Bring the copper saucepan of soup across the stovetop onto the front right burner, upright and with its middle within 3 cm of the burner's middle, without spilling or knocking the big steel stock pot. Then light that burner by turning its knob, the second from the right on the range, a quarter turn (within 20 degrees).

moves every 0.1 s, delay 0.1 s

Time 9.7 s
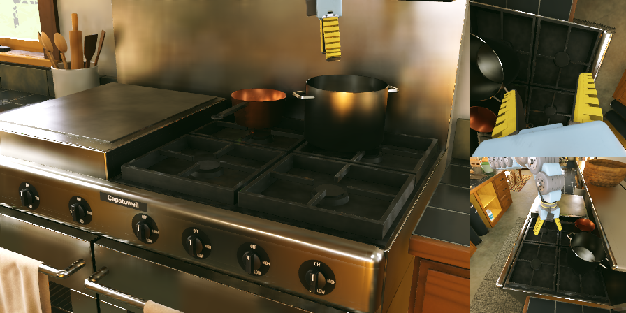C520 R553555560511599496494497400092e493489543

hold
R500500501501502499500
R498500502502505499497
R496502505503509498500
R494505507505515497496
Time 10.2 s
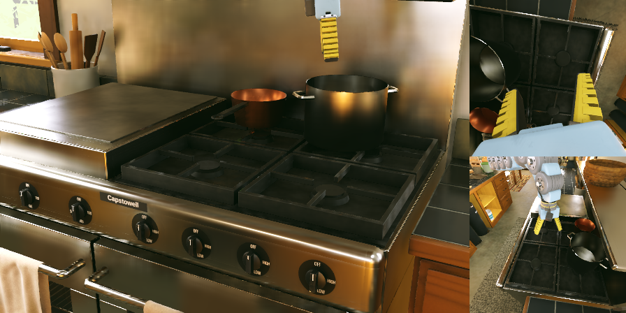C520 R553555561512599498488499401089e492490543

R491508510507522496500
R489508513509528494495
R491506512509525495500e482512494
R494504507506515498500
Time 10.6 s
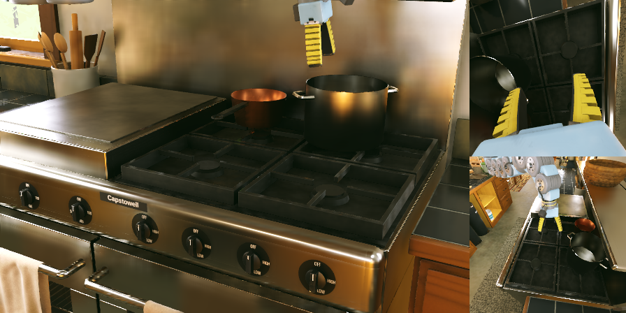C520 R549558566519598503455512411081e485499541

R498501503504509499500
R497502504504507499500
R497502504503507499500
R498502504503507499500
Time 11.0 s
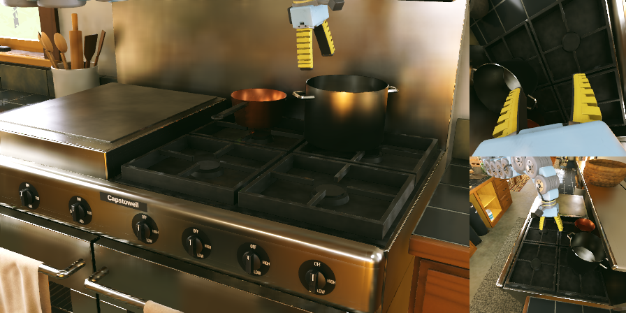C520 R547559568522597506442518420081e482501540

R499501504503506499500e495513505
R498501504503506499500e494523513
R496503504503507500500e493525518
R497504504503507500500e495521518
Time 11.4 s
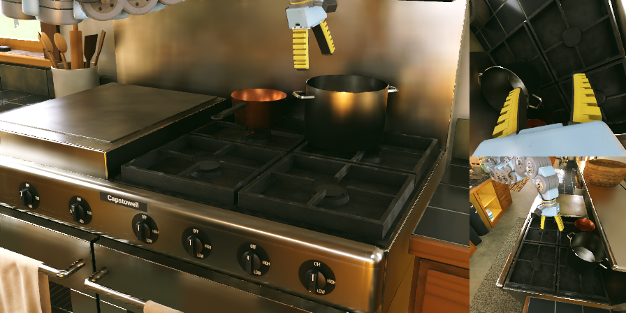C520 R546559570524597508435522428081e479507543

R496504505504509500496e493520519
R494504507506514499500e489521525
R493506509507518499500e487521529
R492507510507519500500e487518529
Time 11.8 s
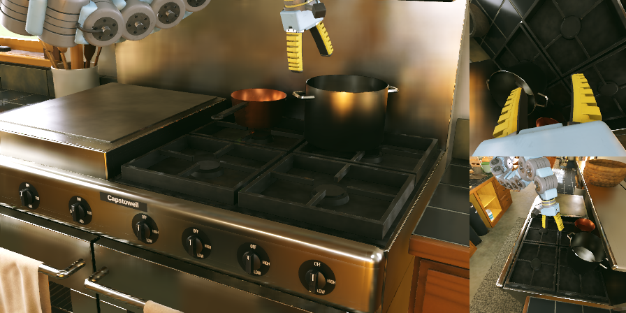C520 R544560572527596512423529443077e475516552

R490507512510522501495e485517528
R488508516514529502500
R486509518516534503495
R485509519517535504500
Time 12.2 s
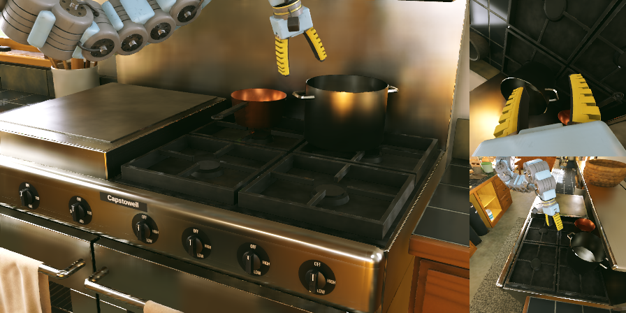C520 R539563577531593519407534483070e468524564

R486509519518534505495
R487508518517532506500
R487508517517531507495e488520521
R486508518518532508500
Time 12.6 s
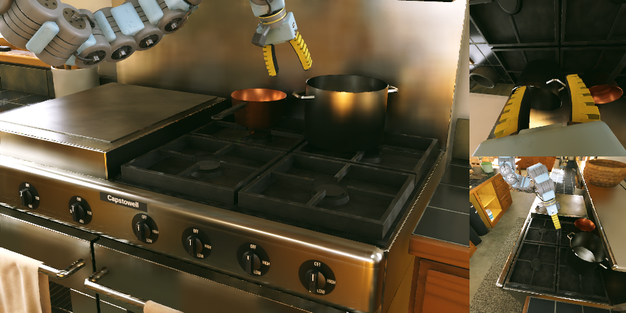C520 R533567585535590527411522540061e460530575

R487506519518532509496
R486507519519532511500
R485508518519532512500
R485507518519532513500
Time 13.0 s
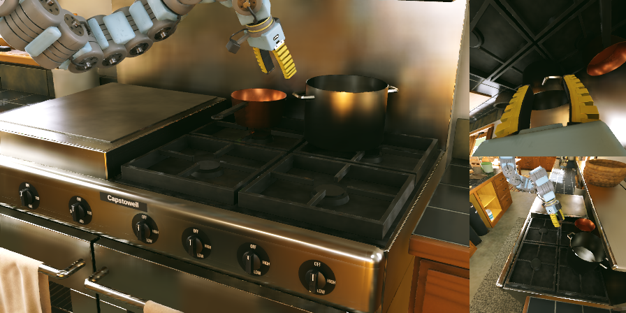C520 R526571593537586535441492580057e453536582

R486506518520532514500
R485507518520531515500
R485507518519530516500
R486506518519530517500
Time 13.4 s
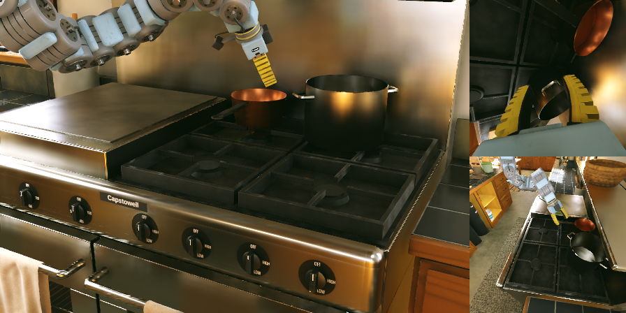C520 R519574601537583543490458590057e444537587

R486506517519530517500
R486507518518530518500e491527503
R485508518518530519500e492530502
R485508518519531521500e488519503
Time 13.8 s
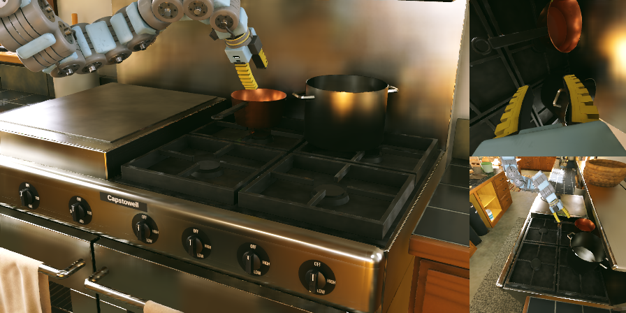C520 R513576609536579549542439568057e439543591

R485511518518529521500e486511505
R486510518518528521500e486509505
R485510518518528522500e485510504
R485511517517529522500e484511505
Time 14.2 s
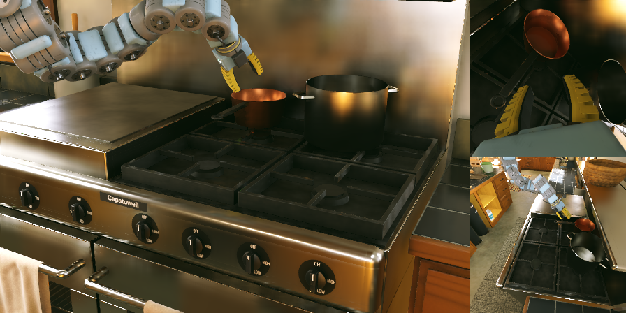C520 R507581617534576555582448522057e433549592

R485513517516528522500e483511505
R486514516516526521500e485513503
R489512514514524519500e486510503
R490510512511519516500e489509502
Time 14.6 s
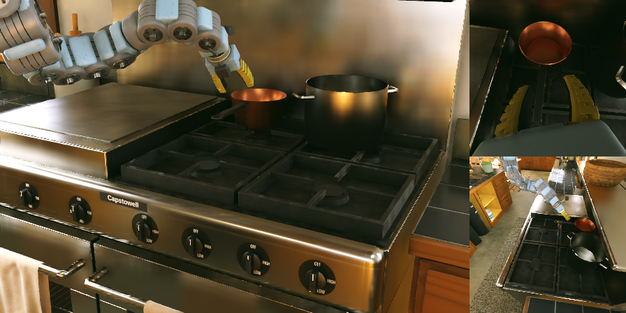C520 R500586624533574559594479474057e426555594

R492508509509514513500e491506501
R494506505506510508500e493505501
R497503504503506504500e496504501
R499501502501502502500
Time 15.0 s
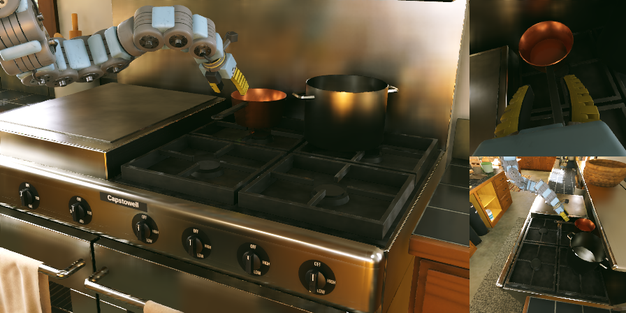C520 R497590628532572561589499455057e422558595

hold
hold
hold
R501503501
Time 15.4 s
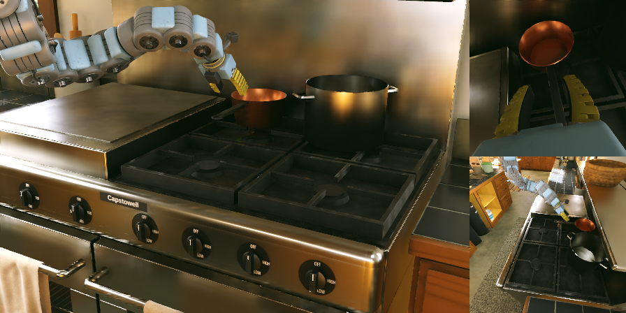C520 R497590628532572561589500454057e422558595

R503506503
R506511506499501501500
R509516510498501501500
R511521513497501501500
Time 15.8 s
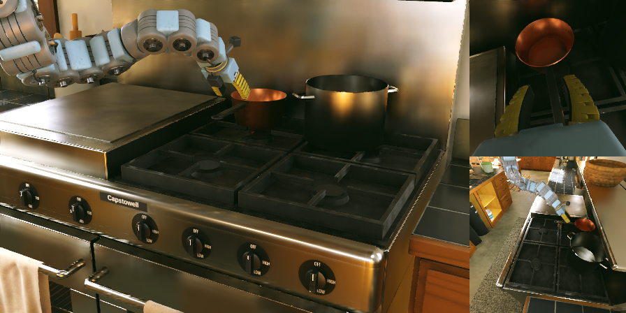C520 R499594630532573560588500453057e423559595

R511524513497501501500e510513498
R509524510498501501500
R505524507
R504519505500501500500
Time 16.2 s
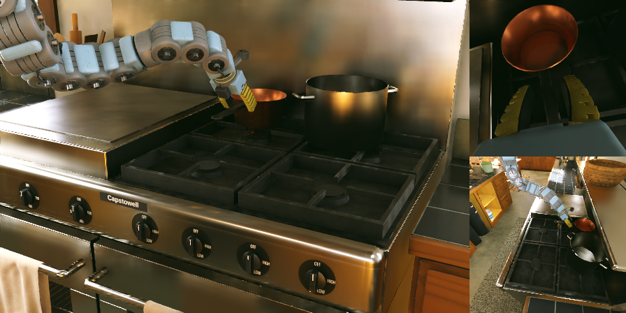C520 R504604635531576557588500452057e427563594

R501517504
R500512502
R501508501
R501504501
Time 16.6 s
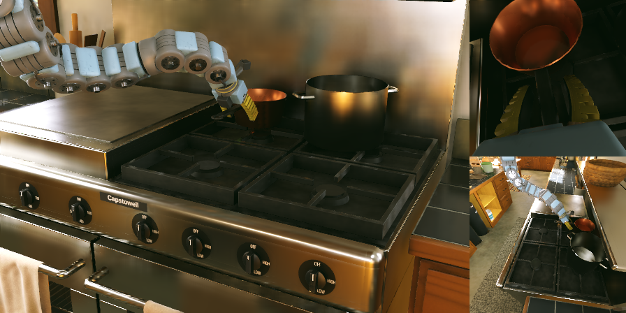C520 R505611637531576557588500452057e428567593

hold
R499501500499500500460
R499501500499500500460
R500500500500500500460
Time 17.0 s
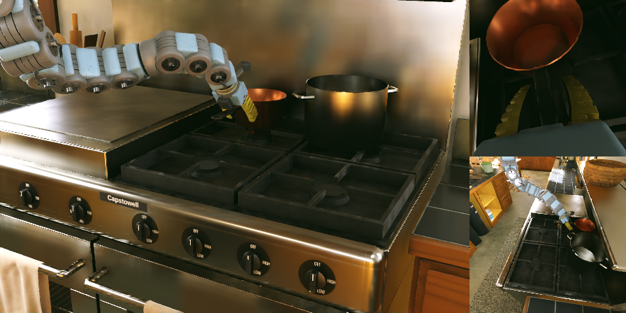C520 R505611637531577556588500452044e428567593

R500500500500500500465
R500500500
hold
hold
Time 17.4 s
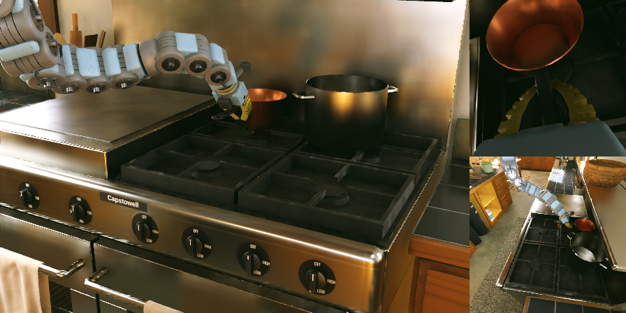C520 R505611637531577556588500452000e428567593

R500497500501500500500
R500494500502500499500
R500488500503500498500
R500484500504500498500
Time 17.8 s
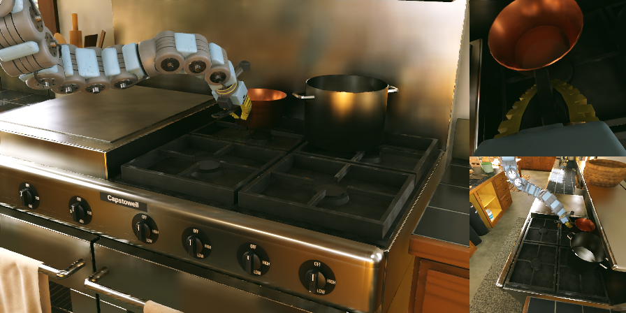C520 R505610637532575558588500452000e428567593

R502483500505500497500
R504480502507500496500
R503482502508500496500
R501488502506500496500
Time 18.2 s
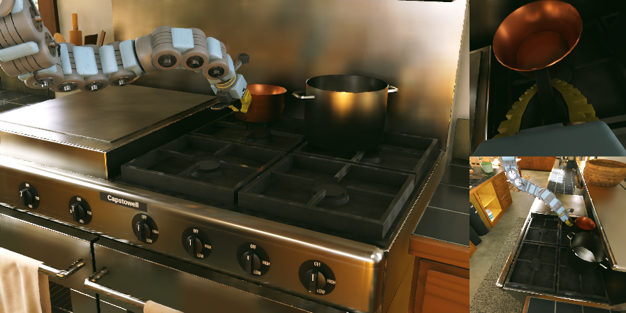C520 R505604637533572561588500452000e427565594

hold
hold
hold
hold
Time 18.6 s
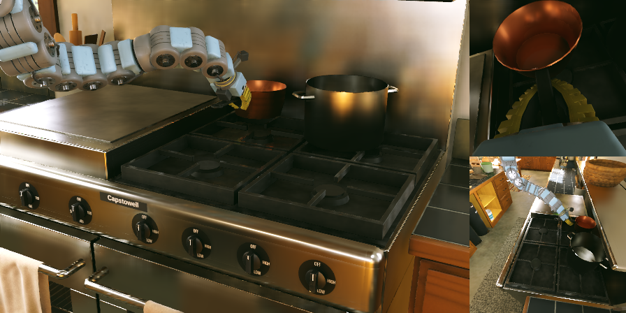C520 R505603637534571561588500452000e426565594

R500496499
R500496497
R498496492
R496496486
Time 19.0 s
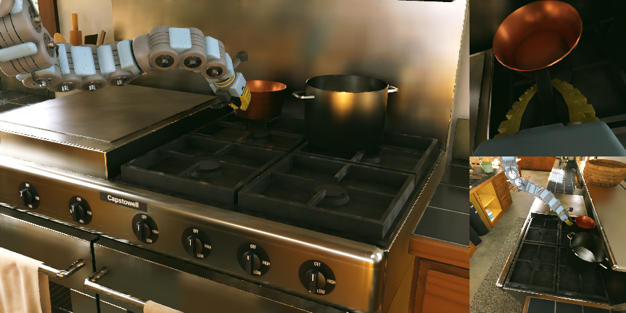C520 R504603636534571562588500452000e426565593

R494497479503501498500
R492495471503502499500
R489495465503502499500
R488497461502502499500
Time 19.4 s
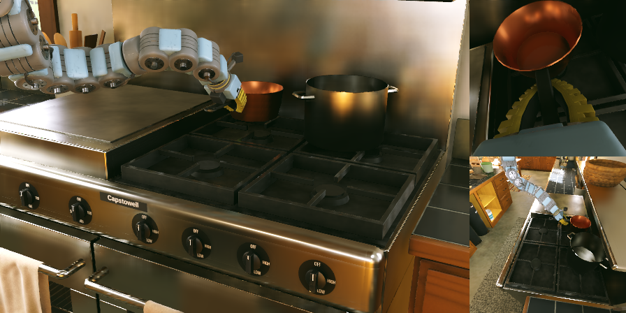C520 R501602624535570562587500451000e423566591

R488499458502502499500
R491498455502502499500
R493499453502503499500
R495500454
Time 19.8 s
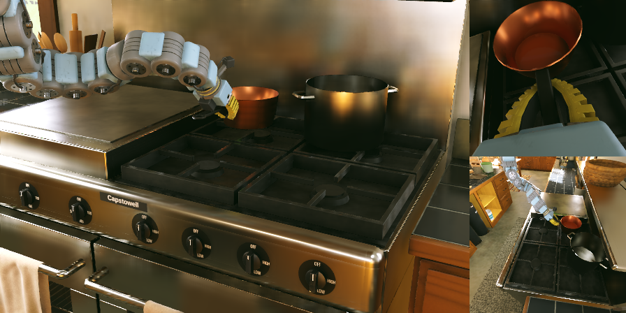C520 R495602604536571561586500449000e419568584

R499499453502503498500
R503498455
R505497464503502499500
R506497472503503498500
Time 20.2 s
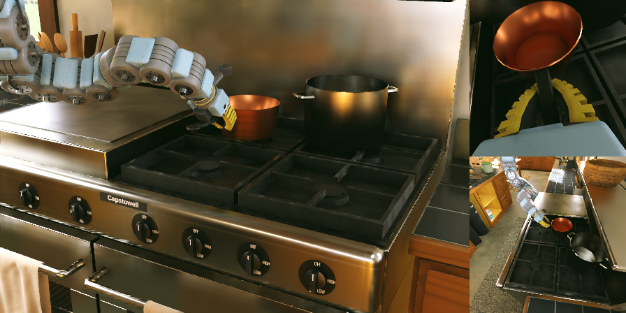C520 R495602584538571560585500447000e422570574

R506497476e510484497
R507497473502501498500e517472500
R513495467502502498500e523474490
R516497461e523482480
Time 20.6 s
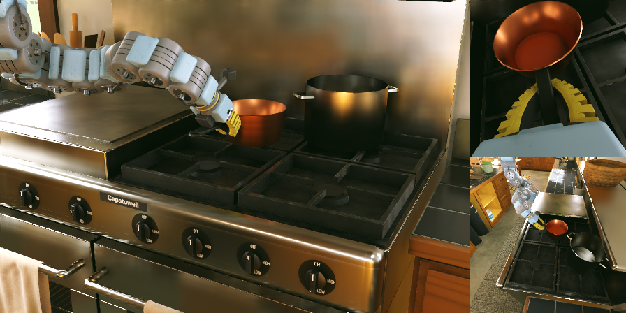C520 R498602573539571559583500445000e428564571

R519497460503503498500e524489472
R521496461
R523496463503502497500e518503464
R525495465503503497500e515512461
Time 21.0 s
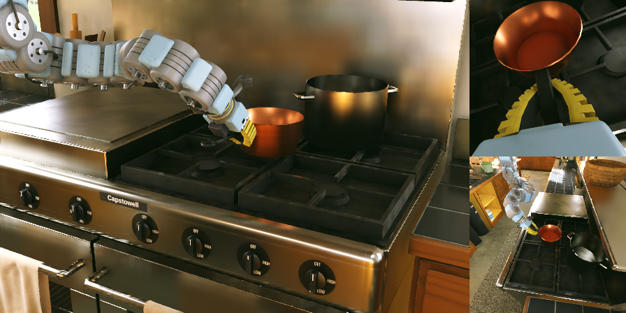C520 R507603555540571557582500443000e440559560

R526495467e512517457
R526496466504502497500e512512456
R526497466504503497500e512503459
R527495467e511499459
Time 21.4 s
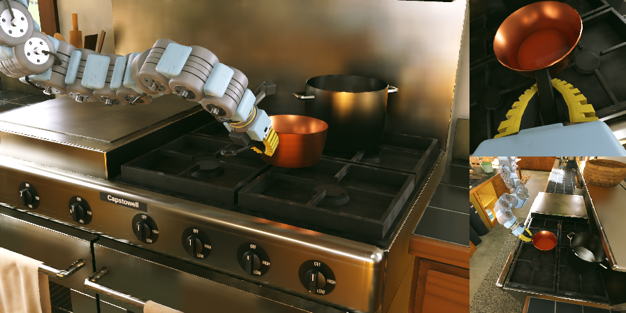C520 R519603540541572556580500440000e448563542

R527495468504502496500e510498457
R525496468504502496500e508498455
R522498471504502496500
R517501476504502497500
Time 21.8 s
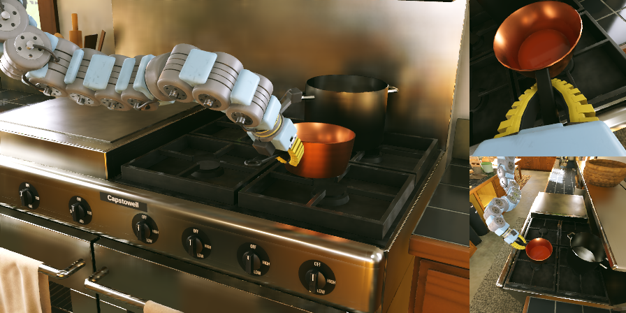C520 R532604527543572554578500438000e455562524

R511505484
R506507491503501498500
R502507496501500499500
R501505499500500500500
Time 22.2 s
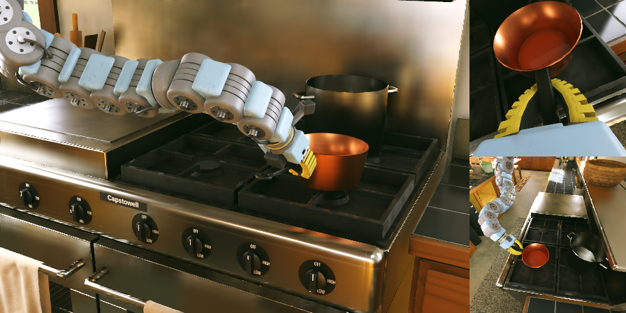C520 R536608520543573553577500437000e457561512

R500504500500500501500
R499504500498500502500
R500502500497500502500
R501504502498500501540
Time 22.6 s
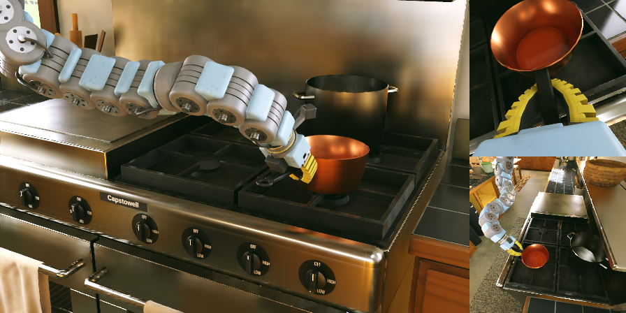C520 R536610520542574552577500437000e457562511

R501503502500500501540
R500501501500500501540
R500500501500500500540
R500500501500500500540
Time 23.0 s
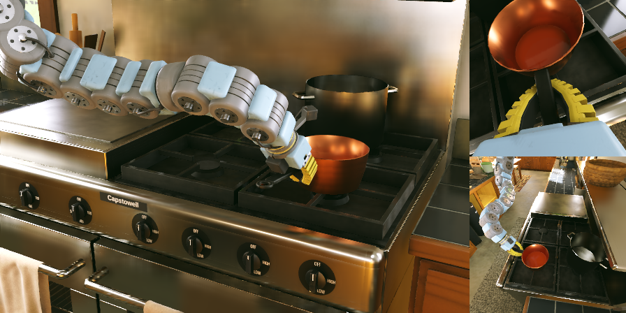C520 R537611520542575551577500437000e458562511

R500500501500500500540
R499500500500500500540
R499500499500500500526
hold
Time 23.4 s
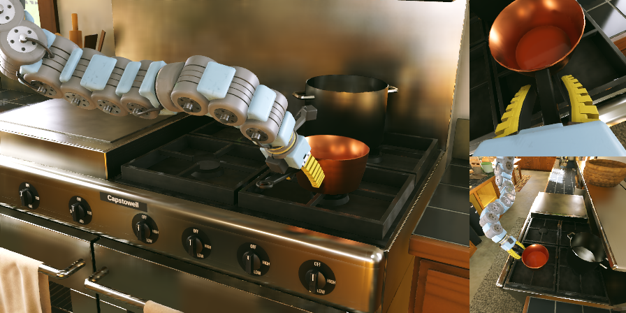C520 R536611521542575551578500437055e458562512

hold
R500500500
hold
hold
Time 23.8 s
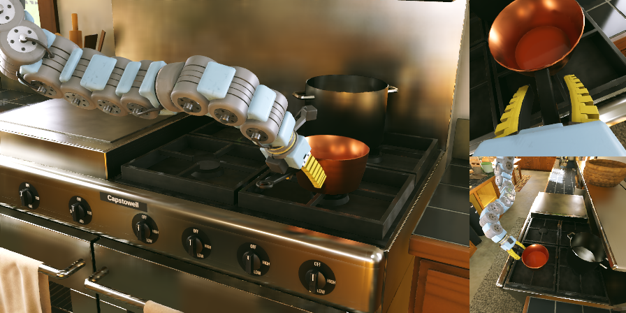C520 R536611521542575551577500437056e458562512

R498497498
R496492496
R494485493502500499500
R492480489503500498500
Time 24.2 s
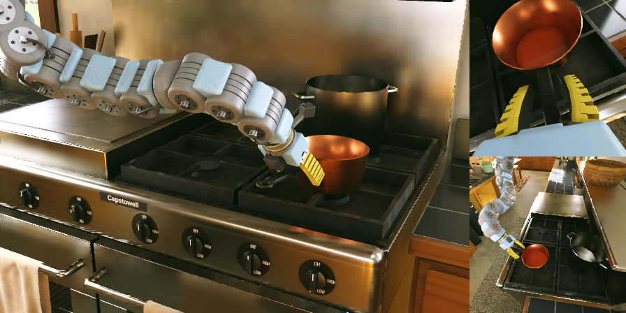C520 R535609519542575552577500437056e457562512

R488475484503500497500
R485472481504499497497
R481477479507498496500
R478484475510498493500
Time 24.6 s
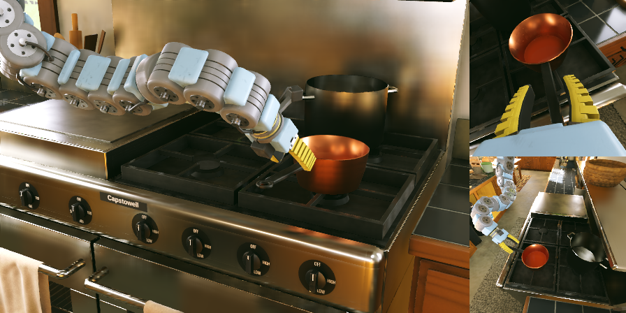C520 R529597512546569555577499436054e454560510

R473492472512497491500
R474495471513496491500e472519456
R483498481509497494500e480518466
Re491510484
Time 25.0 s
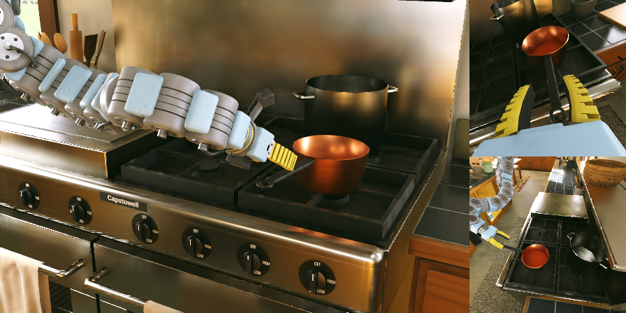C520 R518594500552553567579500439054e445565496

R499500501e496507492
R500500500e496508493
Re496509492
Re496508493
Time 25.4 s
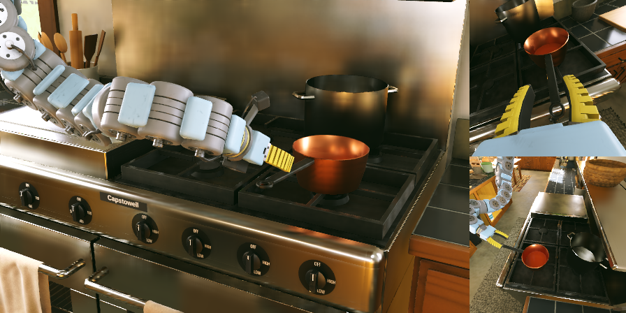C520 R518594500552552568580500440054e442569492

Re496506493
Re496506492
Re495506491
hold
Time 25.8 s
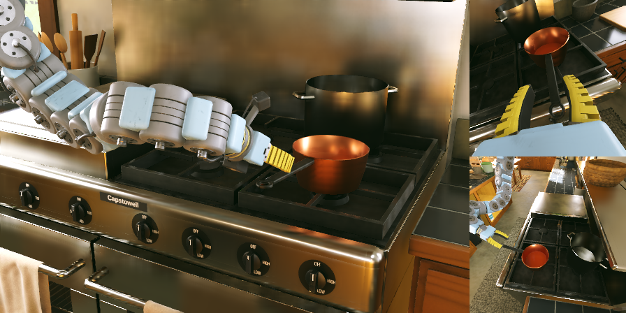C520 R518594500551552569580500440054e440572489

Re496504493
Re493505491
hold
Re495502493
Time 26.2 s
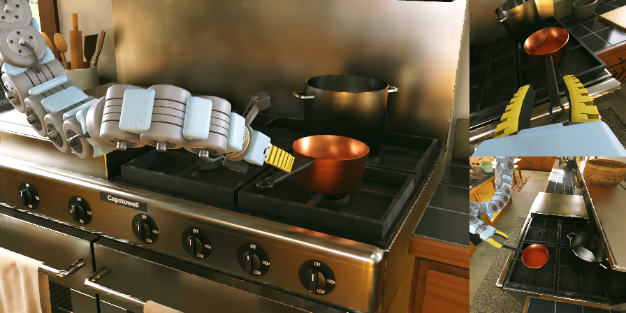C520 R518594499552552568580500440054e438574485

Re494502491
Re495501492
Re495500493
Re495499493
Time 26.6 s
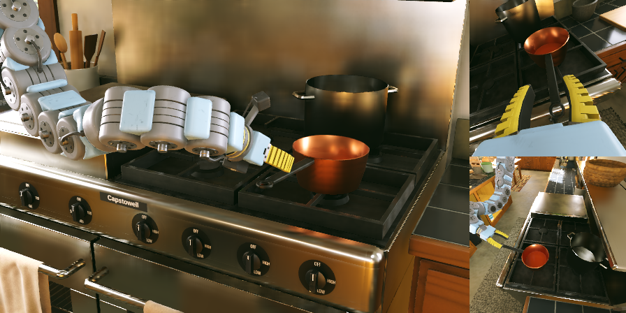C520 R518594500551552569580500440054e436575482

Re495498493
hold
Re496497494
Re494495492
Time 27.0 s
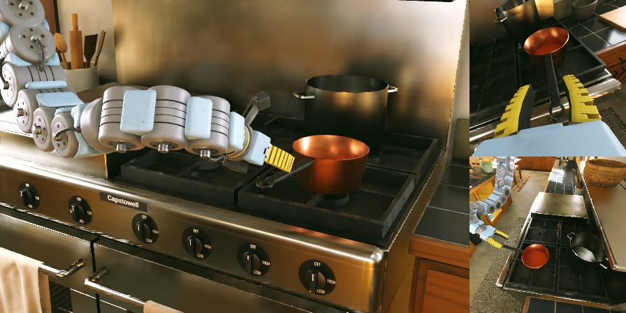C520 R518594500551551569580500440054e435574479

hold
Re496495495
hold
Re496493496
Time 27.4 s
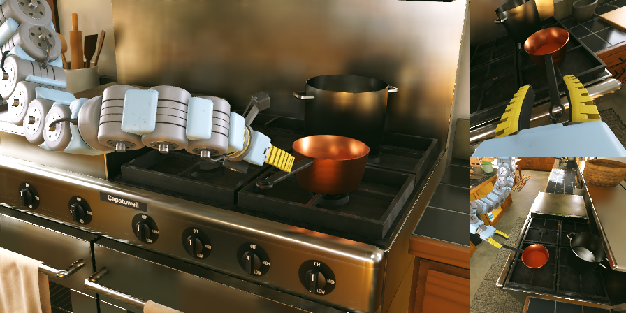C520 R518594500551552569580500440054e433572477

R500499500
R496499495502500498497e493494495
R484498483508499494500
R474500474512498491494
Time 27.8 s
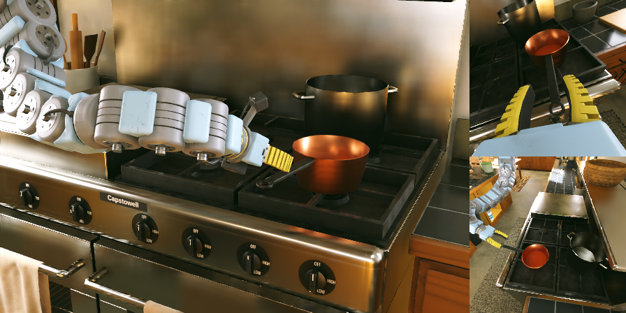C520 R516593498552548571580500441052e431569475

R471502473513496490500
R474503478513495491495
R478504481513494491500
R482505486511494493497
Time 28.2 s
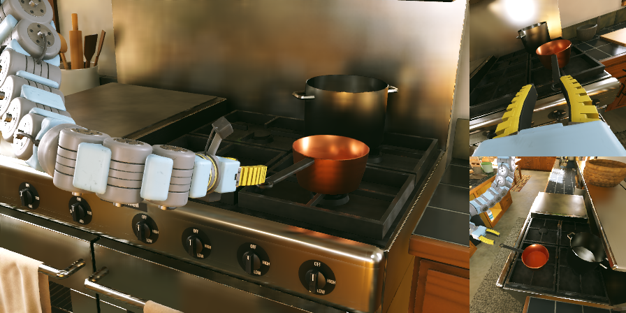C520 R504595487553525581583500445045e423574468

R489503493507496496500
R494501498503498498500
R497502499502498499500
R495506499503498500500e501504495
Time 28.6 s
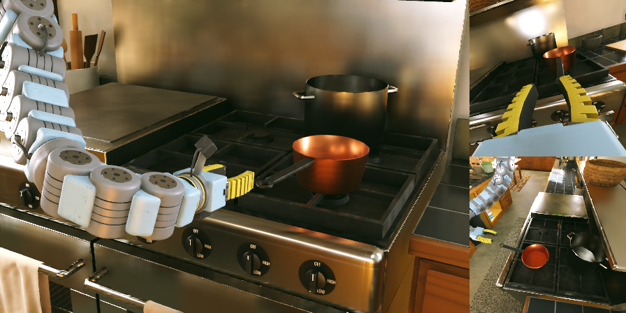C520 R499596483551513585586500449043e424574463

R495504499503499500500e497509495
R495500497502499499500e496507495
R498502496502500499500e498505494
R498504495502500499500e498501494
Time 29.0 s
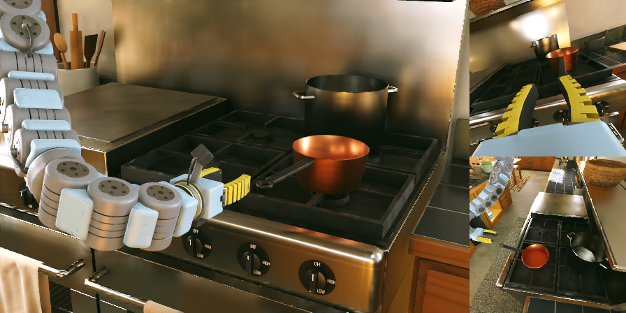C520 R498597482550509586587501450043e424576461

R498502499e498498494
R498495498500499499500e498493494
R498494498499499499500e498492495
Re499496497
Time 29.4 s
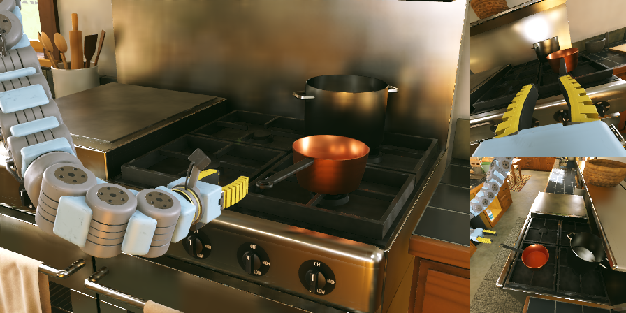C520 R497597482549506587587501451043e423575459

hold
hold
hold
R500501501
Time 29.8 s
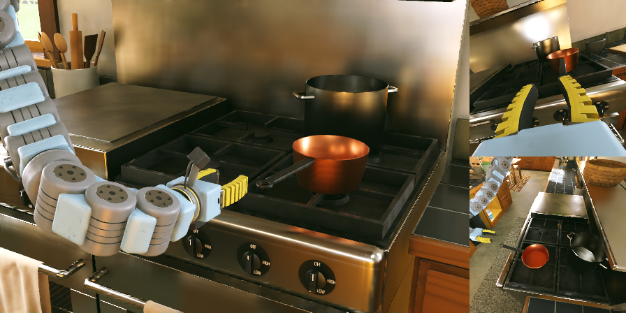C520 R497597481549507587587500451043e423574458

R500505501e500506500
R500511500e500512500
R500516499e500517500
R500520500e501519499
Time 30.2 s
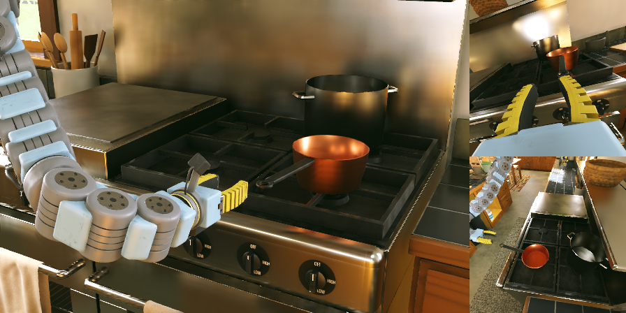C520 R497600481549507587587500451043e423577458

R500524500e501518498
R500524500e501518498
R500519500e500519500
R501518500e500519501
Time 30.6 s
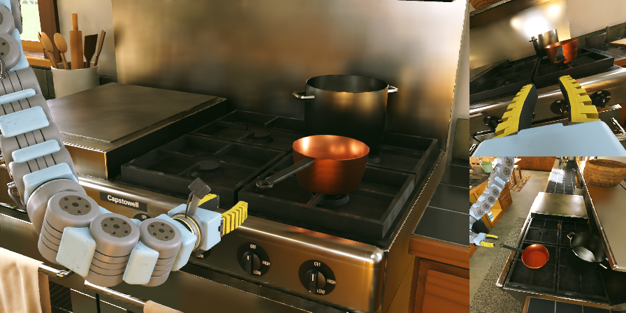C520 R497610482549507587587501451043e423585457

R500520500e500519500
R500519500e500519500
R500519500e500519500
R500519500e500519500
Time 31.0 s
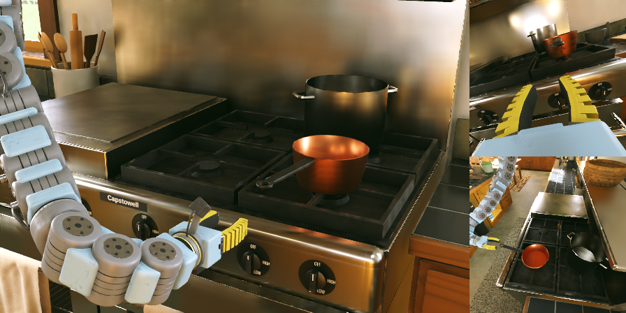C520 R497619482549507587587500451043e423594457

R500518500e500519500
R500517500e500519500
R500519499e500519500
R500519500e500519500
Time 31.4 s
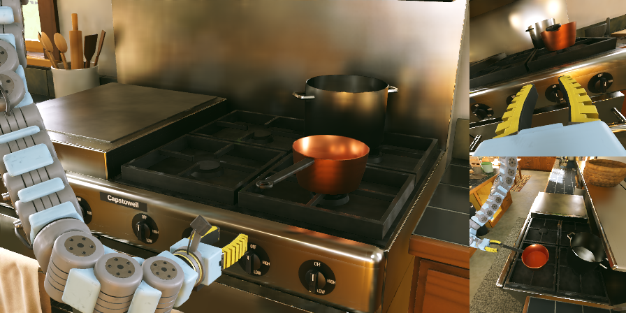C520 R497627482549507587587500451043e423602457

R500519500e500519500
R500519500e500519500
R500518500e500519500
R500518500e500519500
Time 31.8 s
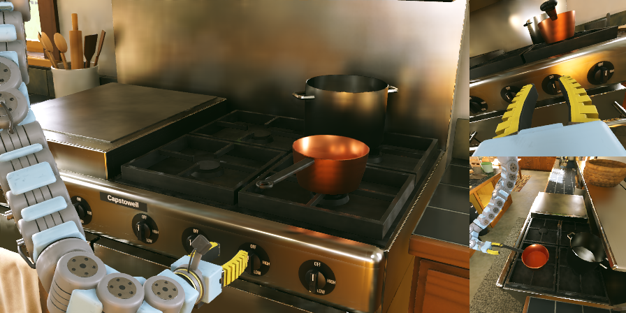C520 R497636482549507587587500451043e423610457

R500518500e500519500
R500518500e500519500
R500518500e500519500
R500517500e500520501
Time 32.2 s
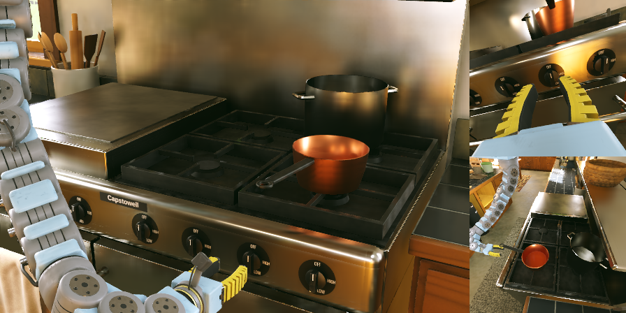C520 R497644482549507587587500451043e423619457

R500513500e499520502
R500508501e499514502
Re500506501
R500501500
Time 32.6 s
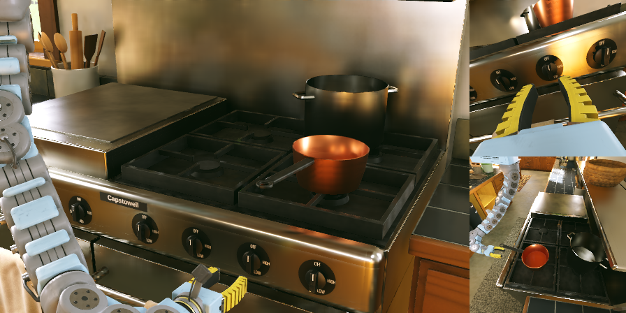C520 R497649482549507587587500451043e423627458

hold
hold
hold
R502500503
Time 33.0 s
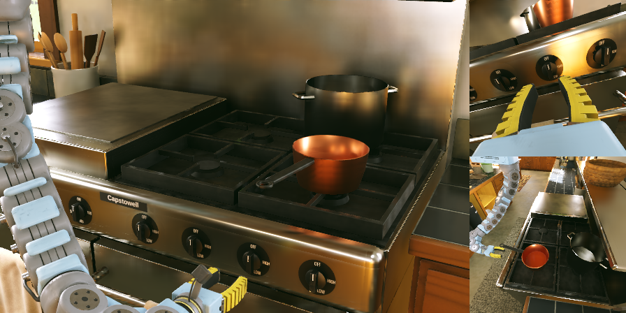C520 R497649482549507587587500451043e423627458

R505500506501500499497
R509500511502500498500e506505507
R512499514502500499500e508509512
R515499520503500498500
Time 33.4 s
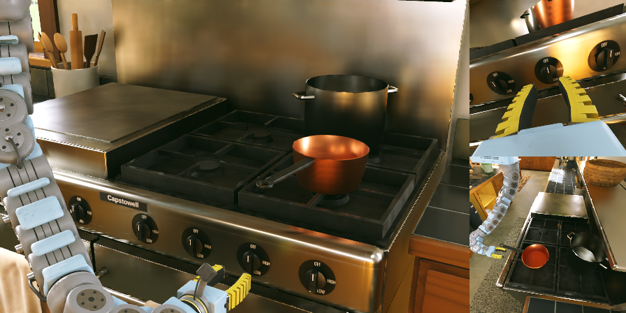C520 R500649485549504587587500451041e424628460

R517500522503500498500
R515500520502500499500
R511500517501501500497
R506500512500501500497
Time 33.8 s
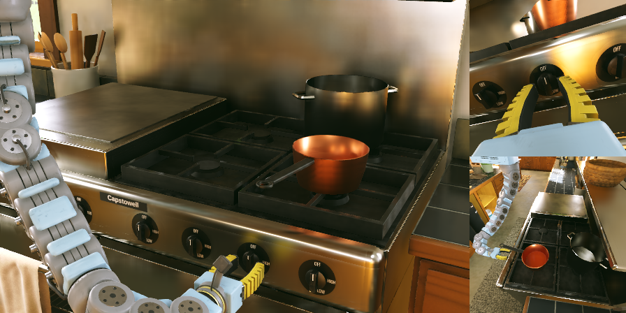C520 R506648494548500588588500452040e429631466

R503501508
hold
hold
R500500500500500500461
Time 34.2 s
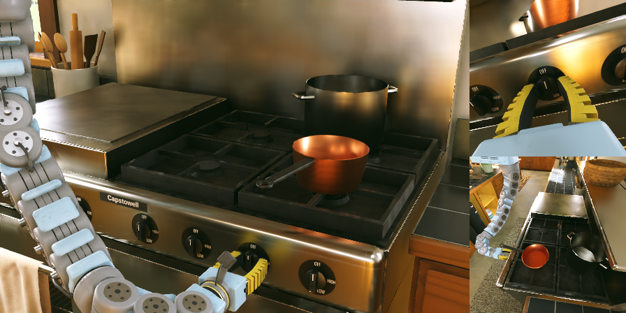C520 R508649497549500587587500451039e430633470

hold
hold
hold
hold
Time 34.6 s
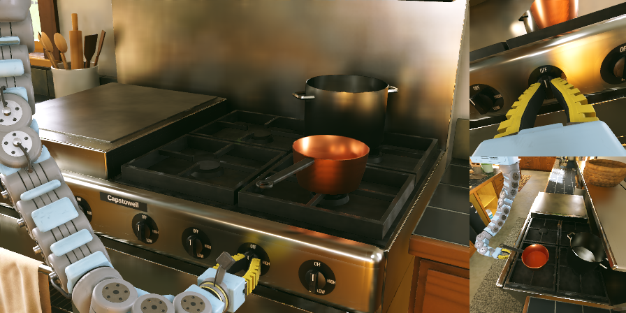C520 R507649496549501587587500451010e430633470

hold
R502499502501500501500
R502499502506500510500
R502499503513500521500
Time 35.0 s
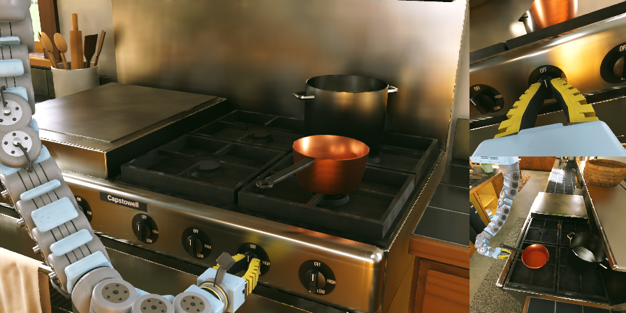C520 R507649496549501587587504451009e430633469

R502499503519500532500e501502503
R502499503523500539500
R502499503526500543500
R502499503526500544500
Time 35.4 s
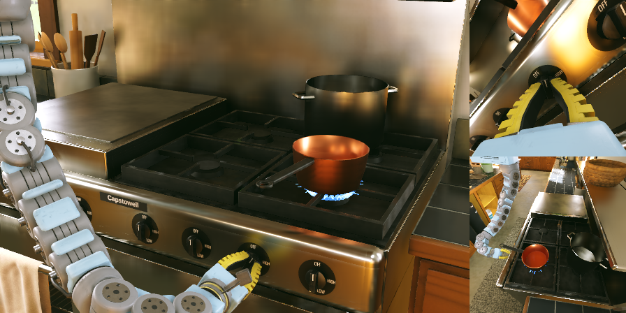C520 R507649496549501587570559460009e430633469

R502499503526500543500
R501499503524501541500e500504503
R501499503520501534500
R501498504515501525500
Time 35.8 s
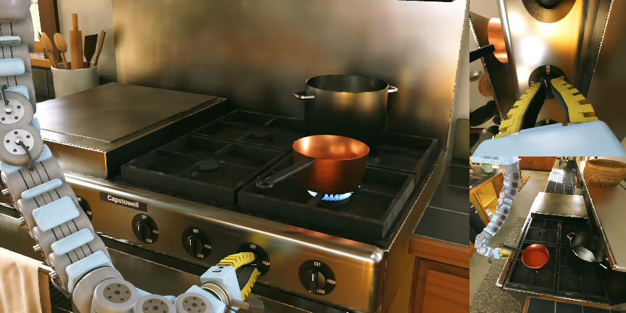C520 R507649496549501587517598489009e430632469

R501498503508500513500
R501498503503500504500
hold
hold
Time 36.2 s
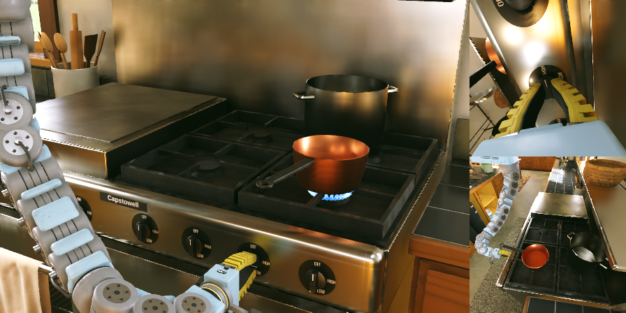C520 R507649496549501587500600499009e430632469

R500500501500500500500
hold
hold
hold
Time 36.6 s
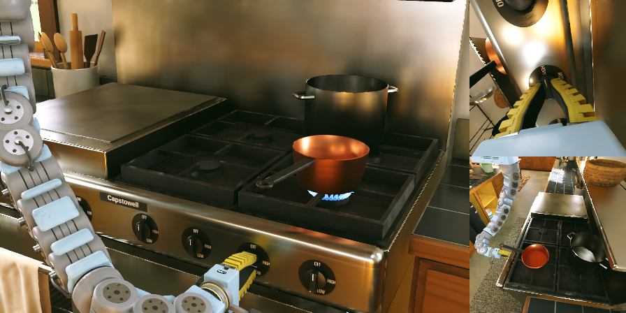C520 R507649496549501587500600499009e430632469

R500500500
hold
hold
hold
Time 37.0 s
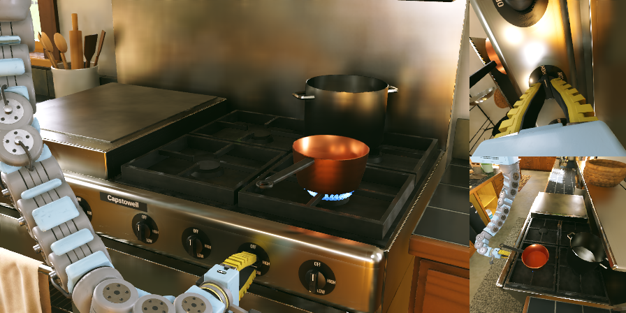C520 R507649496549501587500600499009e430632469

R500500500500500500535
R500499501
R501498502
R501499503501500500500
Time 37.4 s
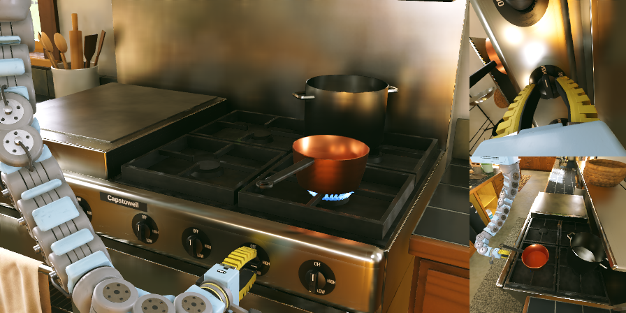C520 R507649496549501587500600499040e430632469

hold
R499500499
hold
R499500497
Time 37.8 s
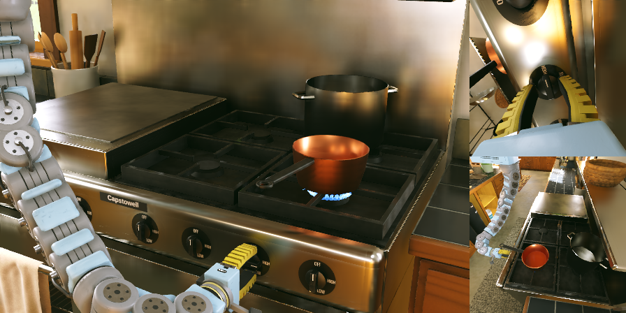C520 R508649497549500587500600500042e430632469

R497500495500500500503
R494500490
R491499485500500500506
R488498478499500500500
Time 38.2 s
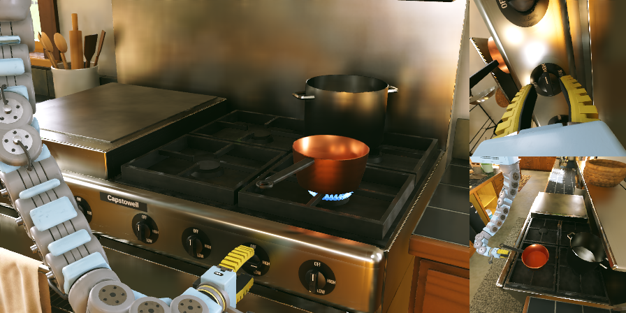C520 R506649494549500587499600500050e429632467

R485498471496500501506
R483498468495500503500
R482496468495500504504
R484496472495499503500
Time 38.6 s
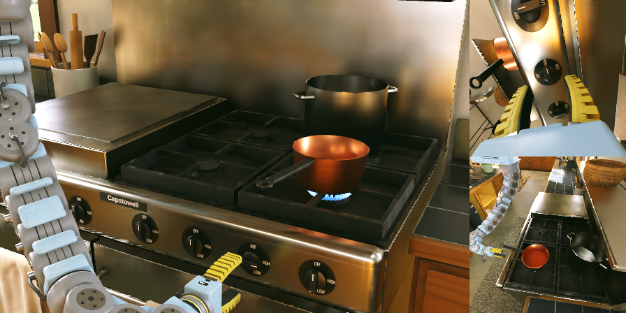C520 R499648481549506587497600495063e425627459

R486498478495499502500e493482480
R491498485497499502500e495485485
R493499490e497490490
R498499495499500500500e498495495
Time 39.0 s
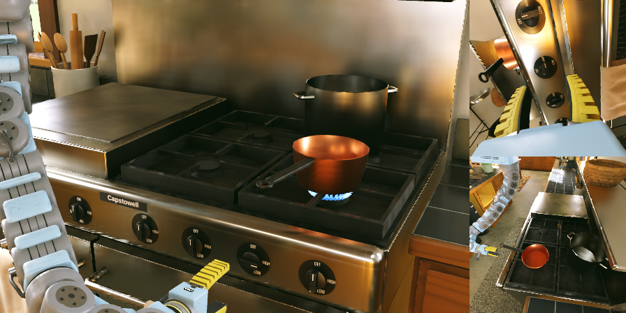C520 R493647472548513587493599489064e421621451

R500499498499500500500
R500500500
hold
hold
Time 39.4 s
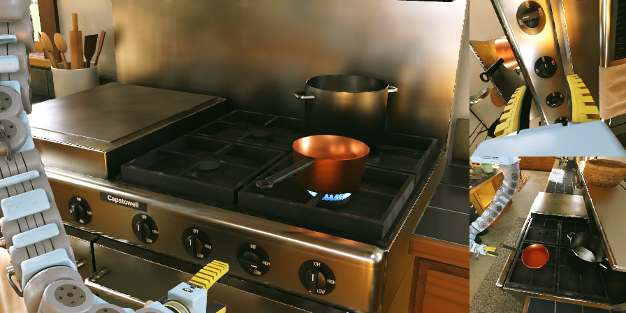C520 R493646471548514586493599488064e421619449

hold
hold
hold
hold
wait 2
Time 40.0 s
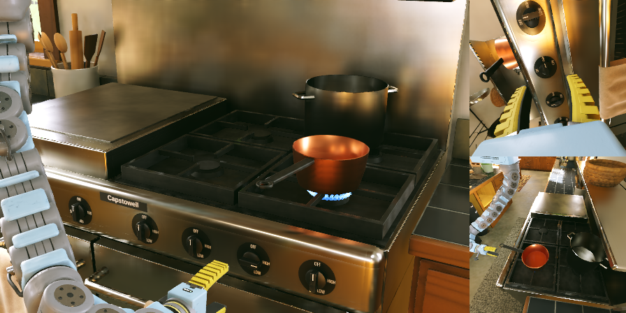C520 R493646471548514586493599488064e421619449

hold
hold
hold
hold
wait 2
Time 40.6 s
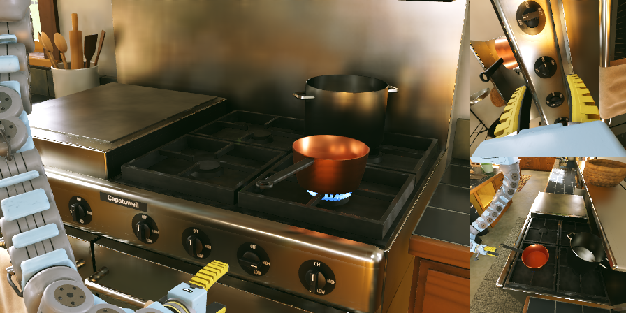C520 R493646471548514586493599488064e421619449

done
